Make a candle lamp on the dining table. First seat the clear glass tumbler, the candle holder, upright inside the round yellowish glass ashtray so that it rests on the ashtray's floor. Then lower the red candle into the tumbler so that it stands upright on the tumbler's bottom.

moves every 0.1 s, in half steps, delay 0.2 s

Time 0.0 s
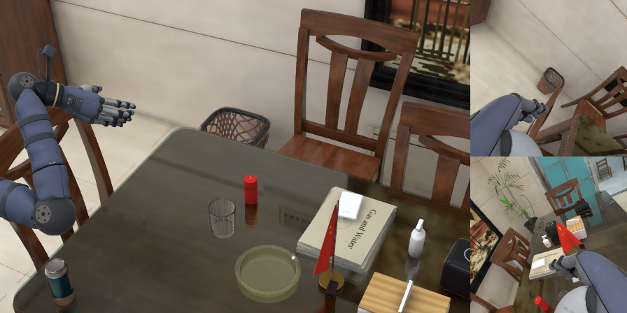C539 R419736605554546571576511435096t515488623i521606624m504606625r487607622l472604602e392762528 L310767678593537490505462408096t515512623i521394624m504394625r487393622l472396602e217790695

hold
R500494500 L500494500
R500482500e500482500 L500482500e500482500
R500466500e500466500 L500466500e498466500
R498454500e500454500 L498454500e500456500
R498448500e500448500 L498448500e506452503
R500454500e500454500 L500454500e504456503
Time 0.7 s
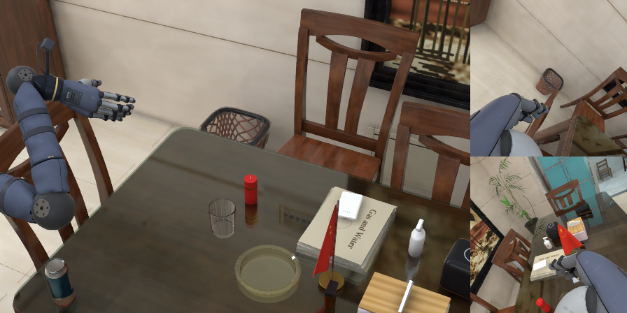C539 R419731605554546571576511435096t515488623i521606624m504606625r487607622l472604602e392758528 L310761678593536490505462408096t515512623i521394624m504394625r487393622l472396602e217786695

R500462500e500462500 L500462500e500462500
R500462500e500462500 L500462500e500462500
R500462500e500464500 L500464500e498462500
R500472500e500474500 L500474500e493470497
hold
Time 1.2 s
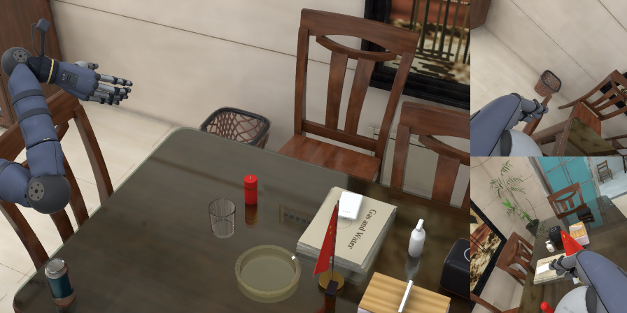C539 R419718605554546571576511435096t515488623i521606624m504606625r487607622l472604602e392743528 L310748678593536490505462408096t515512623i521394624m504394625r487393622l472396602e218772695

L500498500
hold
R500498500
hold
R500504498 L498498500
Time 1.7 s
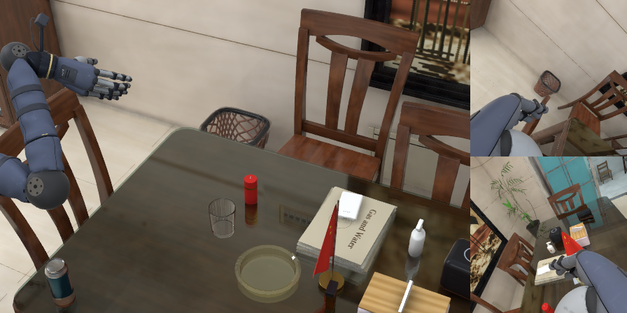C539 R419716605554546571576511435096t515488623i521606624m504606625r487607622l472604602e392742528 L310747678593537490506462408096t515512623i521394624m504394625r487393622l472396602e217770695

R509522498498500500500
R519546495
R532570494496500501500
R540586491493500503500
R541592489
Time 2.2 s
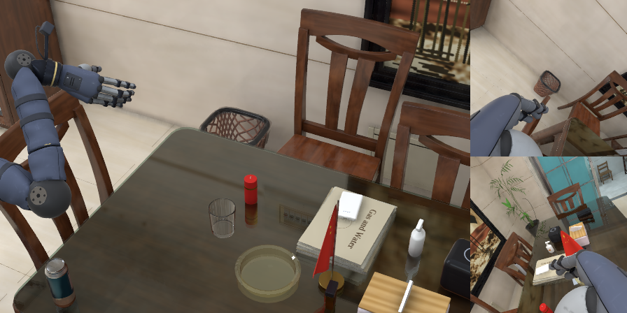C539 R422723604554547570576510435096t515488623i521606624m504606625r487607622l472604602e392749528 L310747678593536490505462408096t515512623i521394624m504394625r487393622l472396602e217770695

R541594489496502501500e460594486
R541594489494502501500e455576479
R541594489494500501500e453568479
R541596489494500501500e453560479
R541596489494502501500e455548479
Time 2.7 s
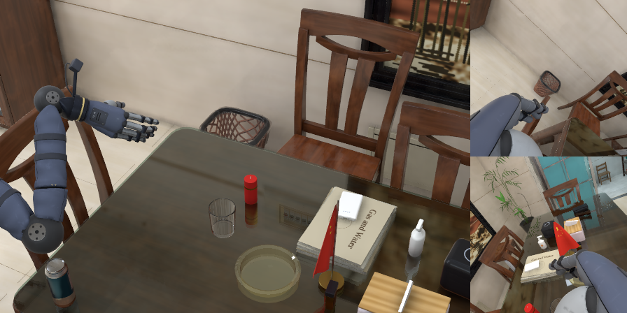C539 R434749601553551567575508435096t515488623i521606624m504606625r487607622l472604602e383774526 L310747678593536490505462408096t515512623i521394624m504394625r487393622l472396602e217770695

R541596489496502501500e457540482
R541594489496500501500e460532484
R541594489494500501500e468526488
R541594489494502501500e473522493
R543594490496502501500e478520496
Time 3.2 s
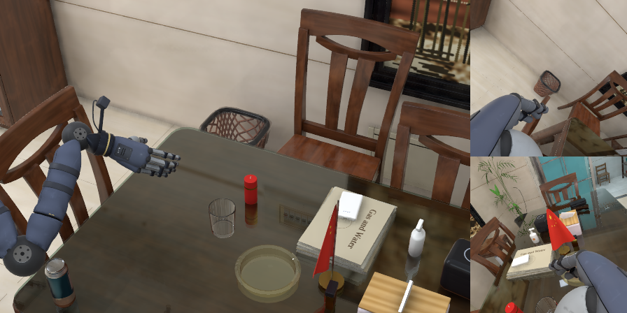C539 R445776598552556564575505434096t515488623i521606624m504606625r487607622l472604602e370787521 L310747678593536490505462408096t515512623i521394624m504394625r487393622l472396602e217770695

R543596490496500501500e482516499
R541596489494500501500e487516504
R541592489494502501500e492516511
R538586491496502501500e497514514
R534578492496500501500
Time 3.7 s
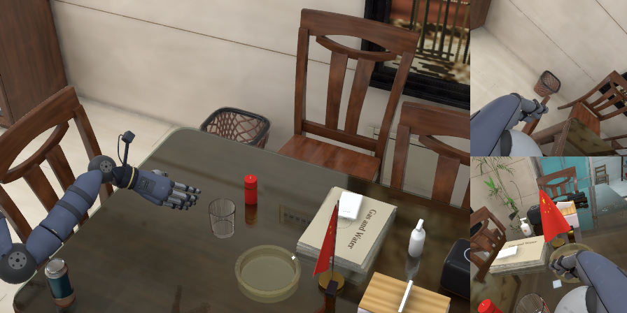C539 R457803595552560561575502434096t515488623i521606624m504606625r487607622l472604602e365793521 L310747678593536490506462408096t515512623i521394624m504394625r487393622l472396602e217770695

R530564493
R525552495498502502500
R519540495498502502500
R513530496e505502507
R506516499e504498503
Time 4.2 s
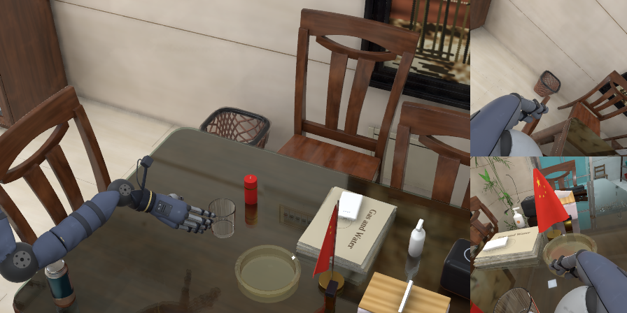C539 R465822593551563558575501434096t515488623i521606624m504606625r487607622l472604602e364796525 L310747678593537490506462408096t515512623i521394624m504394625r487393622l472396602e217770695

hold
hold
R502502502t500501500i500499500m500499500r500499500
R512512512t500504501i500498501r500497500l500498501
R525526527t500520504i500489503m500492500r500497500
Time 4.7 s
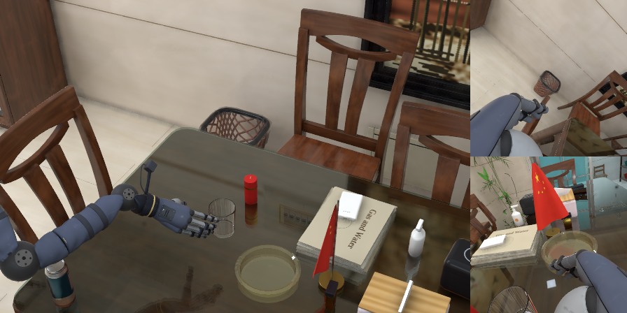C539 R467825593551563558575500433096t515488623i521606624m504606625r487607622l472604602e365797526 L310747678593536490505462408096t515512623i521394624m504394625r487393622l472396602e217770695

R535536539t500501501i500498501m500497500
R540542546
R539540544
R535536539
R529530532e519500552
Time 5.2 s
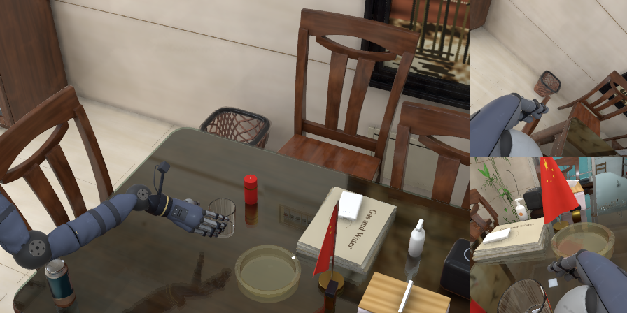C539 R476835603551563558575501434095t515492624i521602625m504602625r488603622l472602603e370800542 L310747678593537490506462408096t515512623i521394624m504394625r487393622l472396602e217770695

R523524527498500500500
R519518520
R512514514
R505506507
R502502502
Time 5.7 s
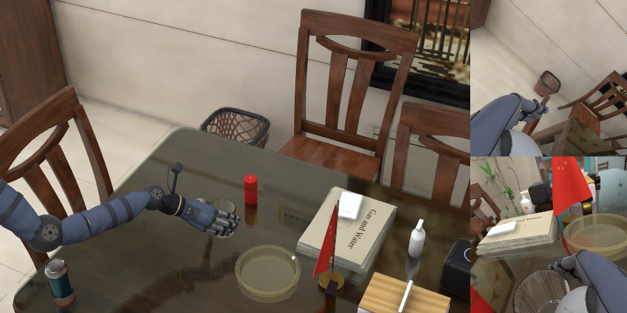C539 R482842610551563558575500434096t515491624i521602625m504602625r488603622l472602603e374800553 L310747678593537490506462408096t515512623i521394624m504394625r487393622l472396602e217770695

R500500500
hold
Rt500506501i500498500m500496500r500496500l500499501
Rt500507501i500497500m500495500r500495500
Ri500496500m500495500r500495500
Rt500503500i500496500m500495500r500495500l500497502
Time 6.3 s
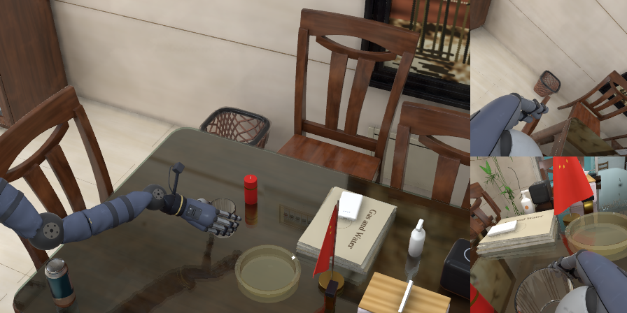C539 R483842610551563558575500434094t515492624i521601626m504602625r488602622l472602603e374800554 L310747678593536490505462408096t515512623i521394624m504394625r487393622l472396602e217770695

Rt500503500i500496500m500495500r500495500l500496502
Ri500496500m500495500r500495500
Rt500503500i500496500m500495500r500495500l500498501
Ri500496500m500495500r500495500l500498501
Rt500502500i500496500m500499500r500495500l501498501
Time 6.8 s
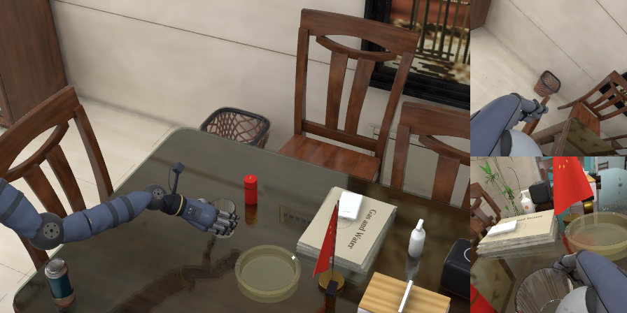C539 R483842610551563558575500434078t515500625i521594626m504593625r488594622l472598606e374800554 L310747678593536490506462408096t515512623i521394624m504394625r487393622l472396602e217770695

Rt500498500i500496500m500501500r500495500l501497501
Ri500501500r500495500l500496502
Rt500507500i500498500m500497500r500499500l500493502
Rt500517500i500493500m500495500r500498500
Rt501523499i500489500m500493499r500497500
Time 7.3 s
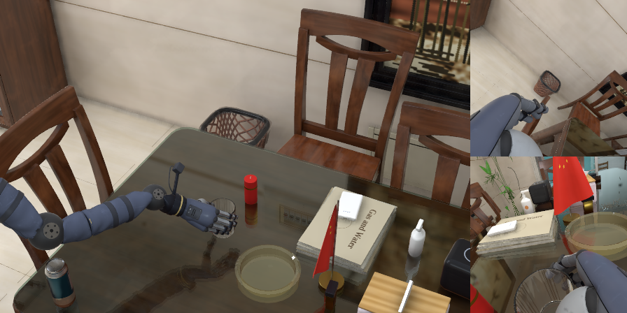C539 R483842610551563558575500434076t515500625i521590626m504592625r488586622l472593608e374800554 L310747678593536490505462408096t515512623i521394624m504394625r487393622l472396602e217770695

R500496500
R500474500t500521499i500488500m500492499r500496500l500498500
R500448498
R503420493
R510406481500502500500t501521499e521470465
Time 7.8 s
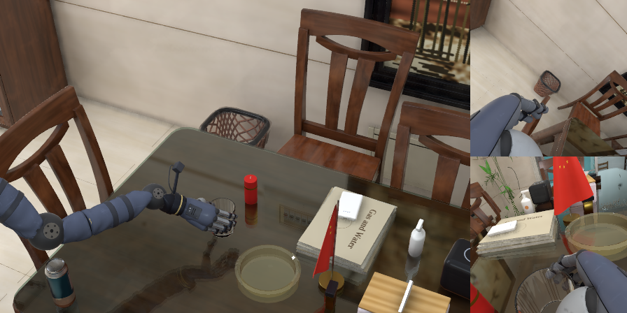C539 R483839611551563558575500433070t515504625i521589625m504590625r487587622l473587609e374799552 L310747678593537490506462408096t515512623i521394624m504394625r487393622l472396602e217770695

R527424456500508500500e524466468
R544458429500512500500e519470473
R553486414500512500500e516474481
R555500411500514500500e514478490
R554506408500514500500e516478499
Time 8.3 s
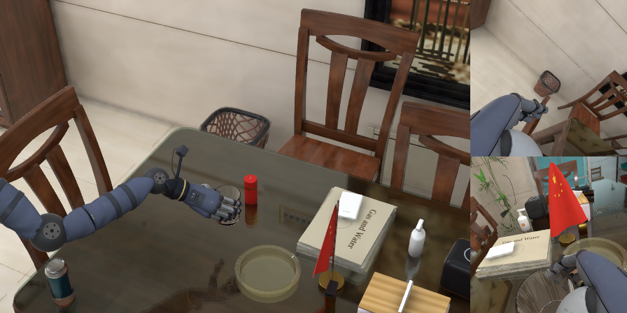C539 R488822601554564555571500429070t515504625i521588625m504590625r487587622l473586609e379793545 L310747678593536490505462408096t515512623i521394624m504394625r487393622l472396602e217770695

R554506410500514498500e522476504
R551506414500514498500
R545508421500514500500
R541506434500512500500
R532504447500510500500
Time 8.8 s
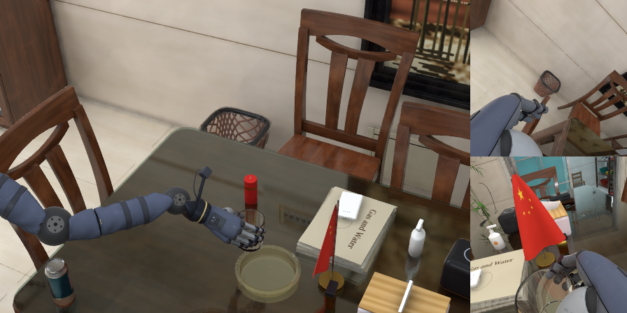C539 R504824576561563548562500421070t515504625i521588625m504590625r487587622l473586609e384786545 L310747678593537490506462408096t515512623i521394624m504394625r487393622l472396602e217770695

R524502458498508500500
R518500471498506500500
R509498485
hold
hold
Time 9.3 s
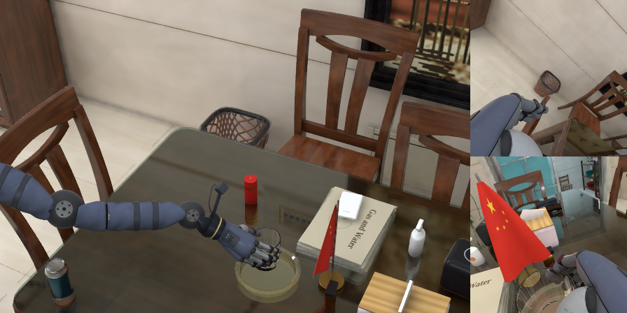C539 R513826561565563542555500416070t515504625i521588625m504590625r487587622l473586609e390779553 L310747678593537490506462408096t515512623i521394624m504394625r487393622l472396602e217770695

hold
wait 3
R498496500
hold
R498496500
hold
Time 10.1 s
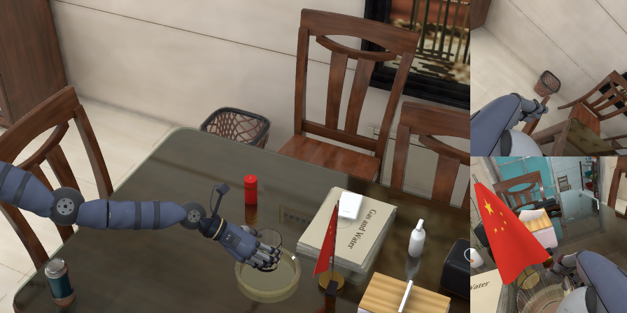C539 R513826561565563542554500416070t515504625i521588625m504590625r487587622l473586609e390779553 L310747678593537490506462408096t515512623i521394624m504394625r487393622l472396602e217770695

R498498500 L498502500
R500508500e500510498 L498510500e500510500
R500524502e500526500 L498526500e500526500
R500538502e500538500 L500540502e500540500
R500544500e500542502 L500546502e498546498
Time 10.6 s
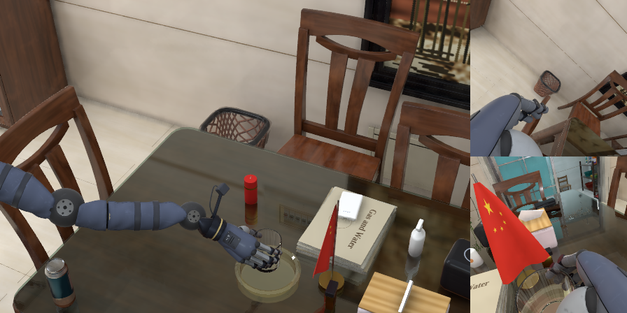C539 R513827561565563542554500416070t515504625i521588625m504590625r487587622l473586609e390782553 L310749678593537490505462408096t515512623i521394624m504394625r487393622l472396602e217773695

R500544498e500542502 L498546500e498546498
R498534500e499544496 L498536500e502538500
R498518500e499528496 L498520500e504524503
Re500508498
hold
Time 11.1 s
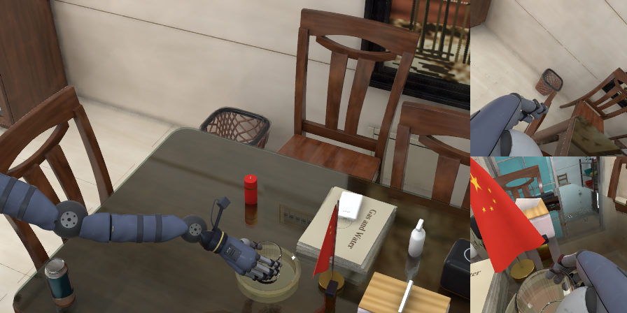C539 R513838561565563542554500416070t515504625i521588625m504590625r487587622l473586609e390791553 L310760678593537490506462408096t515512623i521394624m504394625r487393622l472396602e216783695

hold
hold
Rt501516500i499491500m500494500r501497500
R500502500t500505500i500497500m500498500r500499500
Rt500499500i500501500m500501500r500501500l500501500
Rt500498500i500502500m500502500r500502500l500502500
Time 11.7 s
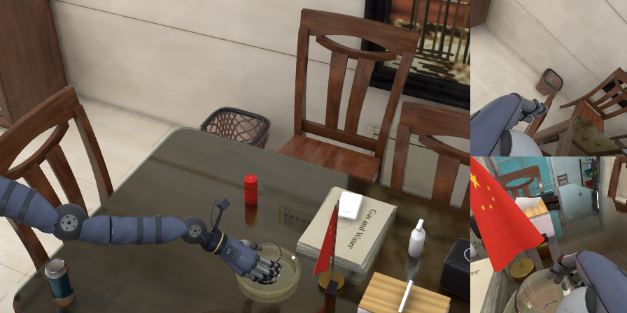C539 R513839561565563542554500416070t516504625i521588625m504590625r488587622l473586609e390792553 L310760678593536490505462408096t515512623i521394624m504394625r487393622l472396602e217784695

Rt500498500i500504500m500504500r500504500l500504500
Rt500497500i500504500m500504500r500505500l500504500
Rt500494500i500507500m500506500r500510500l500510496
Rt500495500i500506500m500505500
hold
hold
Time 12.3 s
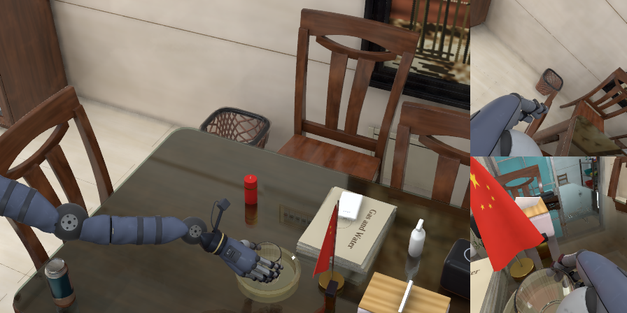C539 R513839561565563542554500416085t515496624i521596625m504597625r487596622l473594608e390792553 L310760678593537490505462408096t515512623i521394624m504394625r487393622l472396602e217784695

R498496498
R487480492
R476462485
R463440479e467518416
R455426481e463512418
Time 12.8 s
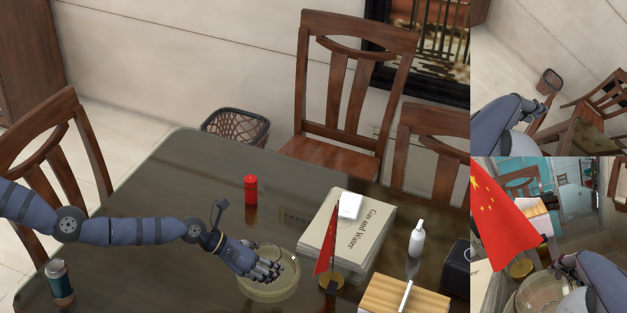C539 R512837561565563542554500416089t515495624i521599625m504599625r487599622l473596606e389794550 L310760679593537490506461408096t515512623i521394624m504394625r487393622l472396602e217784695

R455428512500494500500
R464440550500488502500
R477462581497484504500
R488480597498484502500
R491488602498484502500
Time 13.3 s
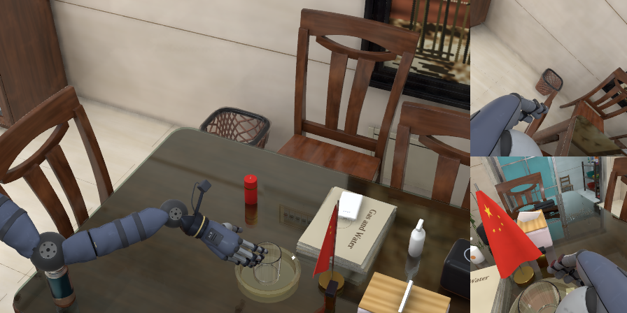C539 R500819565562564545559500419089t515495624i521599625m504599625r487599622l473596606e382796533 L310760678593536490505462408096t515512623i521394624m504394625r487393622l472396602e217784695

R491488604497484504500e519494538
R489486602499484504500e519492540
R491486600500484502500e517496548
R491488602498482502500
R491490602498484502500
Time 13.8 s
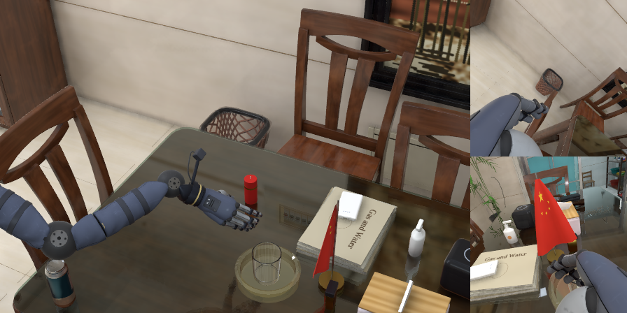C539 R497816593553567552570500429089t515495624i521599625m504599625r487599622l473596606e387795545 L310760678593536490506462408096t515512623i521394624m504394625r487393622l472396602e217784695

R490490594498486502500
R492488586498486502500
R493490572500488502500
R493492560500490502500
R495494546500492502500
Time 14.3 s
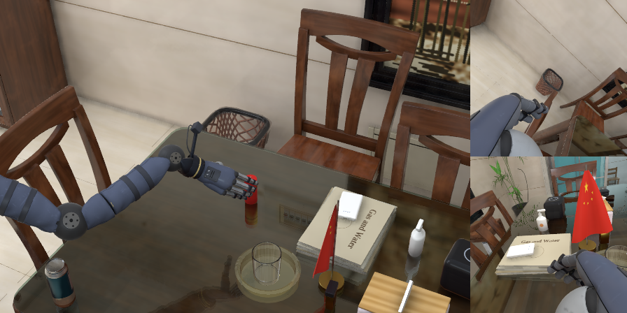C539 R495813619544569557580500439089t515495624i521599625m504599625r487599622l473596606e390795561 L310760678593537490506462408096t515512623i521394624m504394625r487393622l472396602e217784695

R498496534500494500500
R497498518
hold
R500498500
hold
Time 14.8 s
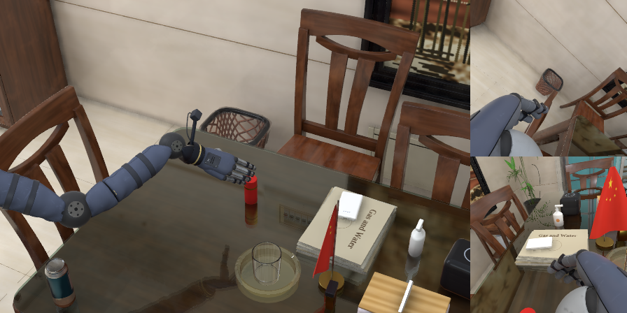C539 R494812629541569559583500444089t515495624i521599625m504599625r487599622l473596606e390794566 L310760678593536490506462408096t515512623i521394624m504394625r487393622l472396602e217784695

hold
Ri499501500m500494500r500499500
Rt500497500i497503500m500473493r500482498l500496502
Rt500495499i496505499m501452472r501453482l503467501
Rt500494498i496505498m502456455r502447458l506445481
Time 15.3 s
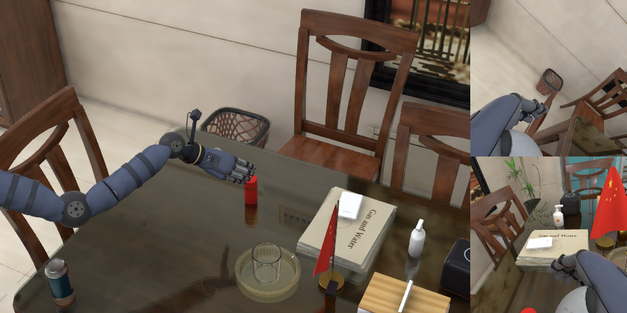C539 R494812629541569560583500444085t515494624i520601625m504587624r487593621l473595607e390794566 L310760678593536490505462408096t515512623i521394624m504394625r487393622l472396602e217784695

Rt500496499i497503499m502476461r502467452l506453456
Rm501494483r501489470l501481457
Rm500498493l500498476
Rm500500496r501500498l501501494
Rr501500498l501499497 L500502500
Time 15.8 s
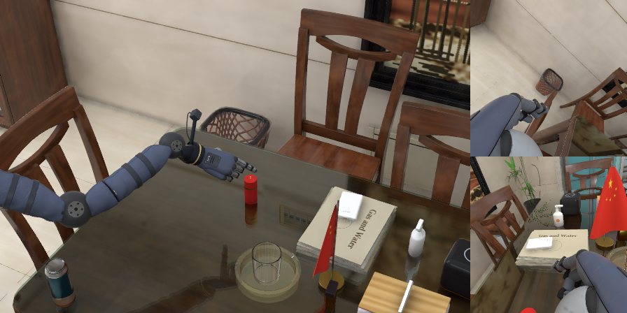C539 R494812629541569560583500444072t515488623i515605624m506543578r490540571l478539564e390794566 L310760678593536490505462408096t515512623i521394624m504394625r487393622l472396602e217784695

R500510500r500500498l501500498e503506496 L500510500e500510500
R500526500r500500498e503522496 L498526500e500526500
R500540500r500500498l500501499e500538500 L500540500e498538500
R500546500r500500498e500542502 L500546500e496544499
R500544500r500500498e500540500 L500544500e498542500
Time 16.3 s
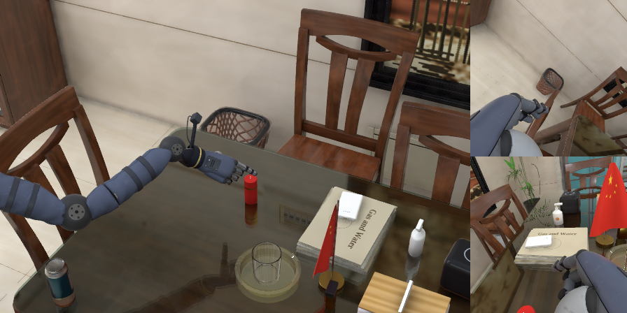C539 R494817629541569560583500444072t515488623i515606624m506544574r490540568l479539561e390798566 L310766678593537490506462408096t515512623i521394624m504394625r487393622l472396602e216789695

R498532500e502538500 L500532500e504534503
R498514500e502522500 L500514500e506518503
hold
hold
hold
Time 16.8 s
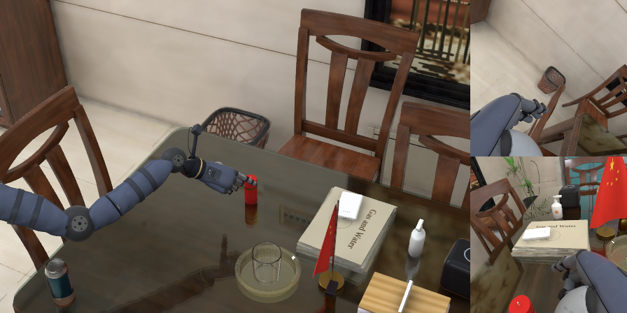C539 R494824629541569560583500444072t515488623i515606624m506544574r490540567l479539560e390806566 L310773678593536490505462408096t515512623i521394624m504394625r487393622l472396602e217796695

L498502500
R502504500t500502501i500493502
R508514510505500497500t500510502i500484502
R519526520511500494500t500512501i500484501
R525536529512500492500t500513501i500489500
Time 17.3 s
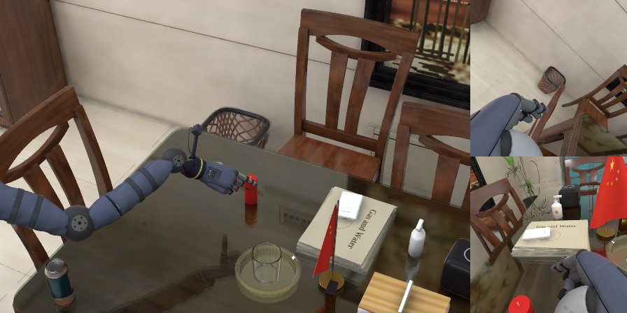C539 R495825630541568561583500444065t515491624i515597626m506544574r490540567l479539560e390806567 L310773678593536490505462408096t515512623i521394624m504394625r487393622l472396602e217796695

R526542533509500494500t500508500i500491500
R524538533i500496500
R519532528502502498500t500503498i500496499
R514524523500502498500t500505500i499500500
R511516516i500494500m500500499r500500499l500500499
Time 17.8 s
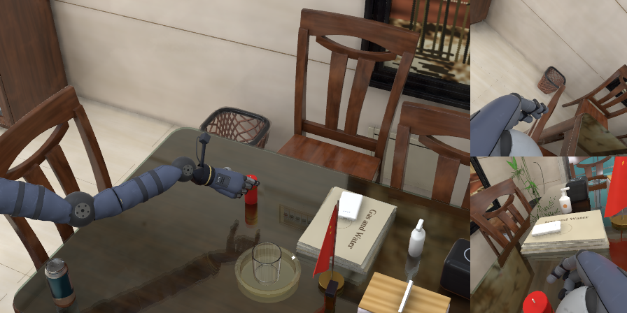C539 R502835638544562565583501444044t515505625i516583625m506544574r490540567l479539560e390803581 L310773678593537490506462408096t515512623i521394624m504394625r487393622l472396602e217796695

R506508509t500501500i500499500m501500500
R501504504500500500500t500503500m500500501
Rm500500501
Rt500499500
Rt500505500i500491500m500500498r500500499l500500499
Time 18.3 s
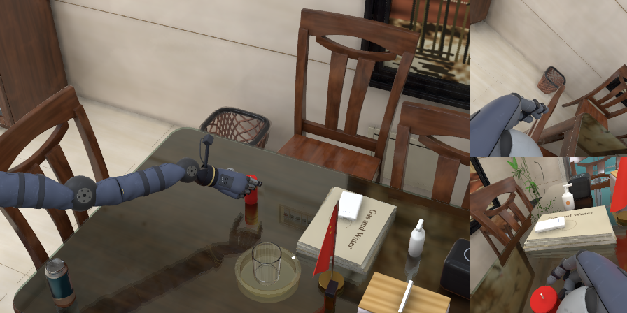C539 R503838641544562565583500444037t515510625i515581625m506544575r490540566l479539559e390799587 L310773678593536490505462408096t515512623i521394624m504394625r487393622l472396602e217796695

Rt500504499i500495500m500500499r500500501l500500501
Ri500495500r500500501l500500501
Rt500504500i500495500m500500501
Rt500504500
Rt500504500i500495500
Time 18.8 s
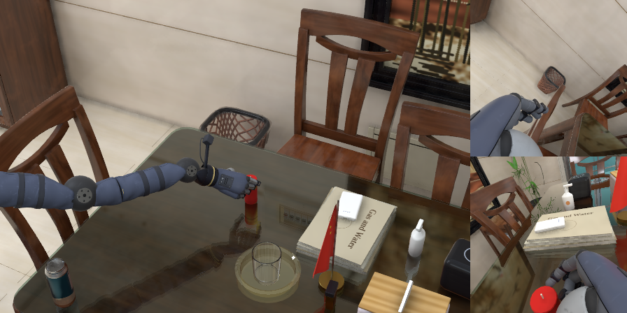C539 R503838641544562565583500444030t515514624i515575625m506544574r490540566l478539560e390799587 L310773678593536490505462408096t515512623i521394624m504394625r487393622l472396602e217796695

Rt500504500i500495500
Rt500504500i500498500
Rt500502500i500497499
Rt500508499i501490498m500500498r500501498l501500498
Rt501515497i502484496m500500497r500500497
Rt501517497i502483496m500500497r500500497l501500497
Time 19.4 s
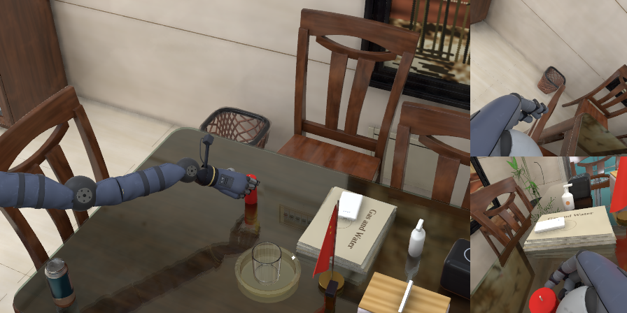C539 R503838641544562565583500444023t515518624i515570626m506544574r490540566l478539560e390799587 L310773678593536490505462408096t515512623i521394624m504394625r487393622l472396602e217796695

R498498500t501518496i502483495m500500497r500500497
R498480500m500500497r500500497l501500497
R500454500m500500497r500500497
R500428490m500500497r500500497l500500498
R501412476m500500497r500500497l500500498
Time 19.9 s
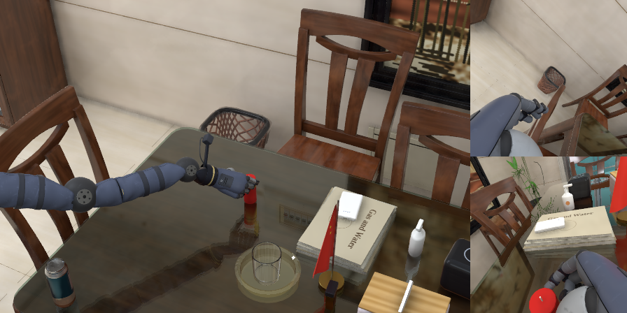C539 R503835641544562565583500444021t515520624i515569625m506544569r490540561l479539555e390800585 L310773678593537490506462408096t515512623i521394624m504394625r487393622l472396602e217796695

R504418448500502500500
R507436422500504500500m500500497r499501498l500501498
R510456406500504500500e511498419
R511466400
R511470398500502500500m500501499r500501499l500501499
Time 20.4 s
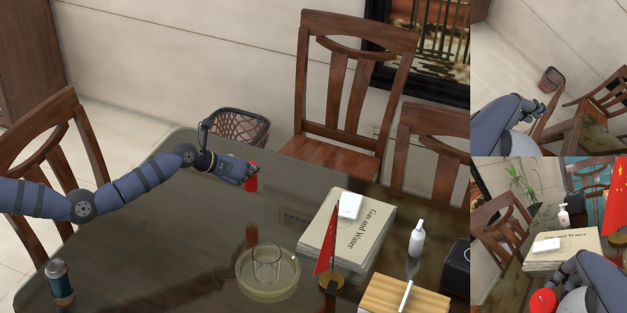C539 R504816630546562564581500442021t515520624i515568625m507544565r490540558l479540553e392801574 L310773678593536490505462408096t515512623i521394624m504394625r487393622l472396602e217796695

R511472396500504500500
R512478394500506500500
R512482394r500501499l500501499
R510488394500504500500
R510492394500504500500
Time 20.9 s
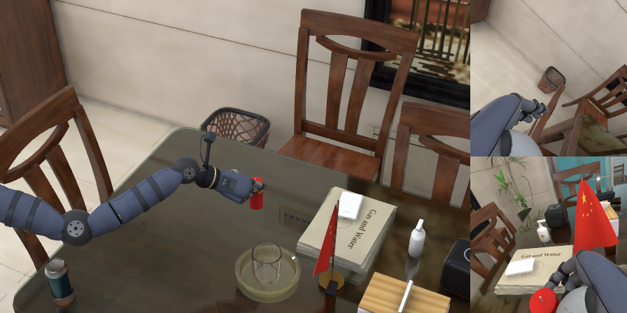C539 R507808598548562562579500438022t515520624i515568625m507545563r490541557l478541551e393797548 L310773678593536490505462408096t515512623i521394624m504394625r487393622l472396602e217796695

R511496400500504500500
R510500406500504500500
R507504420500504500500e491488464
R507504432500504500500
R506504448
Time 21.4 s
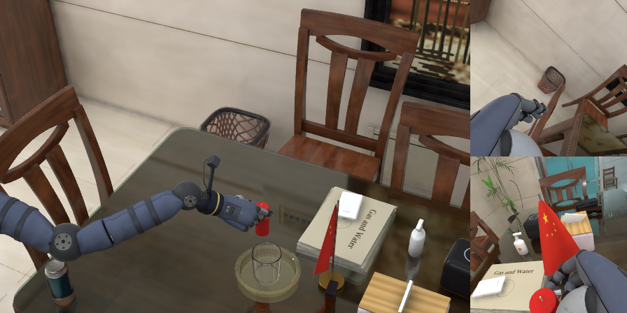C539 R510807573550562561577500436022t515520624i515568625m507545563r490542556l478542551e390794537 L310773678593536490505462408096t515512623i521394624m504394625r487393622l472396602e217796695

R503502462500502500500
R502500478
R501500492498502500500
hold
hold
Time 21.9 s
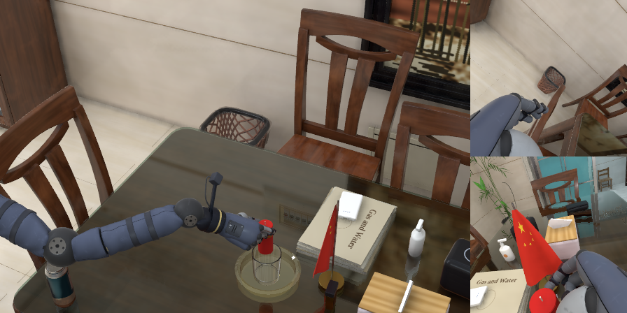C539 R511808560551561560576500435022t515520624i515568625m507545563r490542556l478542551e389793533 L310773678593537490505462408096t515512623i521394624m504394625r487393622l472396602e217796695

R498522502
R498546500
R500560498
R502560500
R500554500
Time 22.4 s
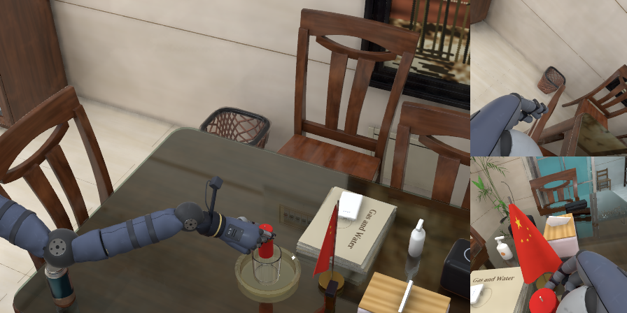C539 R511815560552562559575500434022t515520624i515568625m507545563r490542556l478542551e388796534 L310773678593536490505462408096t515512623i521394624m504394625r487393622l472396602e217796695

R500546500
R500538500
R500534500
R500522500
R500514500
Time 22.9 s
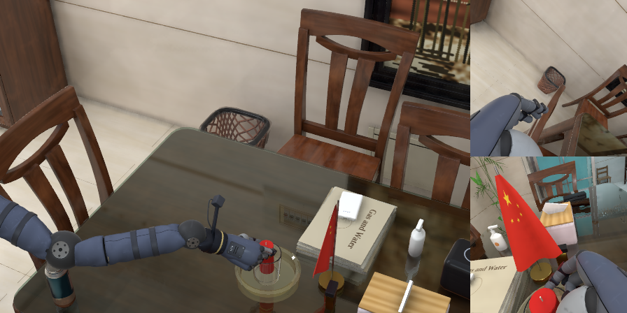C539 R512829560552562559575500434022t515520624i515568625m507545563r490542556l478542551e388801538 L310773678593536490505462408096t515512623i521394624m504394625r487393622l472396602e217796695

R498506500
hold
hold
R500502500
Rt501513498i502487497r500501500
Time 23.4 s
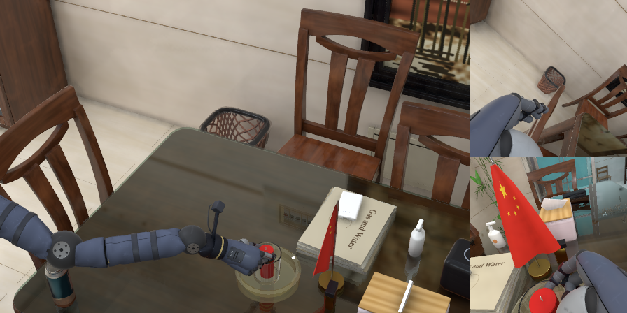C539 R512831560552562559575500434022t515520624i515569625m507545563r490542556l478542551e388801538 L310773678593536490505462408096t515512623i521394624m504394625r487393622l472396602e217796695

R500502500t500504499i501496499
Rt500499500i500501500r500499500
Rt500498500i500502500r500499500
Rt500497500i500503500
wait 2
Rt500501500
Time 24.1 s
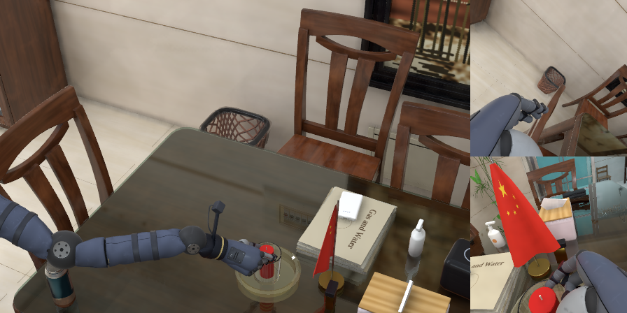C539 R512832560552562559575500434027t516517624i515572625m507545563r490542556l478542550e388801538 L310773678593537490506462408096t515512623i521394624m504394625r487393622l472396602e217796695

R500494500
R500474500
R494450501502500500500
R471432503i500501500m500500501e482508464
R447426502i500502500m500499505r500499504l500499501e466526453
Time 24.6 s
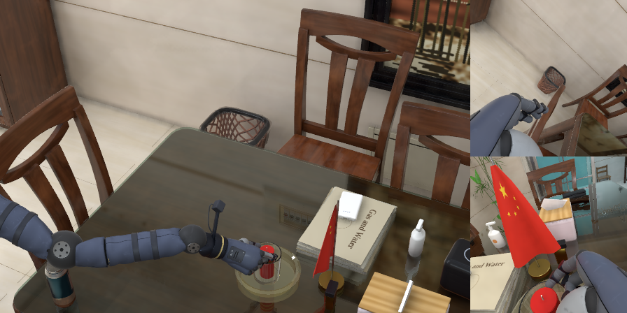C539 R512828560552562559575500434027t516517624i515573625m507545563r490542556l478542550e388800536 L310773678593537490506462408096t515512623i521394624m504394625r487393622l472396602e217796695

R425440500t499500500i500502500m500500506l501498505
R414458500i500502500m500500506r500499507l501497505
R423472500m500500506l501499505
R435478500r500500504l500500504
R451484501
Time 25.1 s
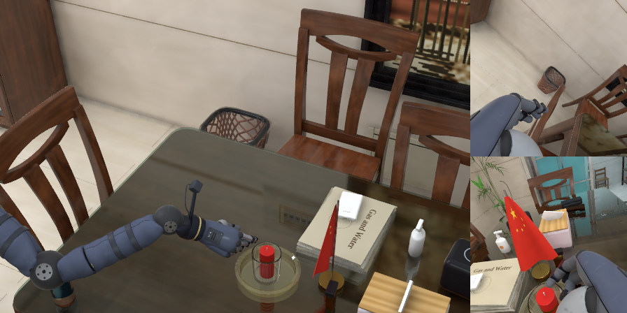C539 R494812560552561559575500434028t515517624i515576625m507544570r490540562l479539555e376810525 L310773678593536490505462408096t515512623i521394624m504394625r487393622l472396602e217796695

R465488502m500500501r500500502l500500502
R481494503
R494500501
hold
hold
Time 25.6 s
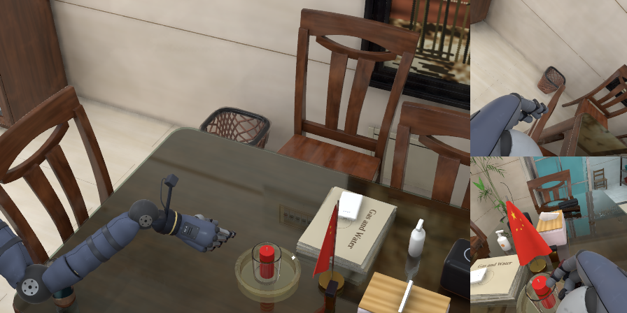C539 R484809560552561559575500434028t515517624i515576625m507544574r490540566l479539559e371814523 L310773678593536490505462408096t515512623i521394624m504394625r487393622l472396602e217796695

hold
hold
hold
hold
hold
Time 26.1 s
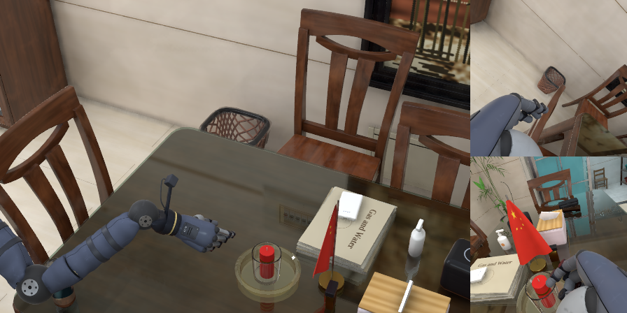C539 R484809560552561560575500434028t515517624i515576625m507544574r490540566l479539559e371814523 L310773678593536490505462408096t515512623i521394624m504394625r487393622l472396602e217796695

Rm500500501
hold
hold
hold
hold
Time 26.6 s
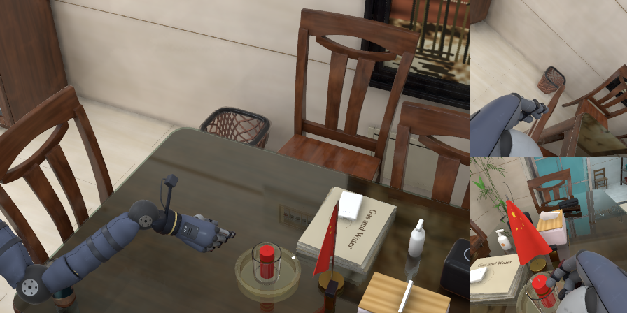C539 R484809560552562560575500434028t515517624i515576625m507544574r490540566l479539559e371814523 L310773678593536490505462408096t515512623i521394624m504394625r487393622l472396602e217796695

done
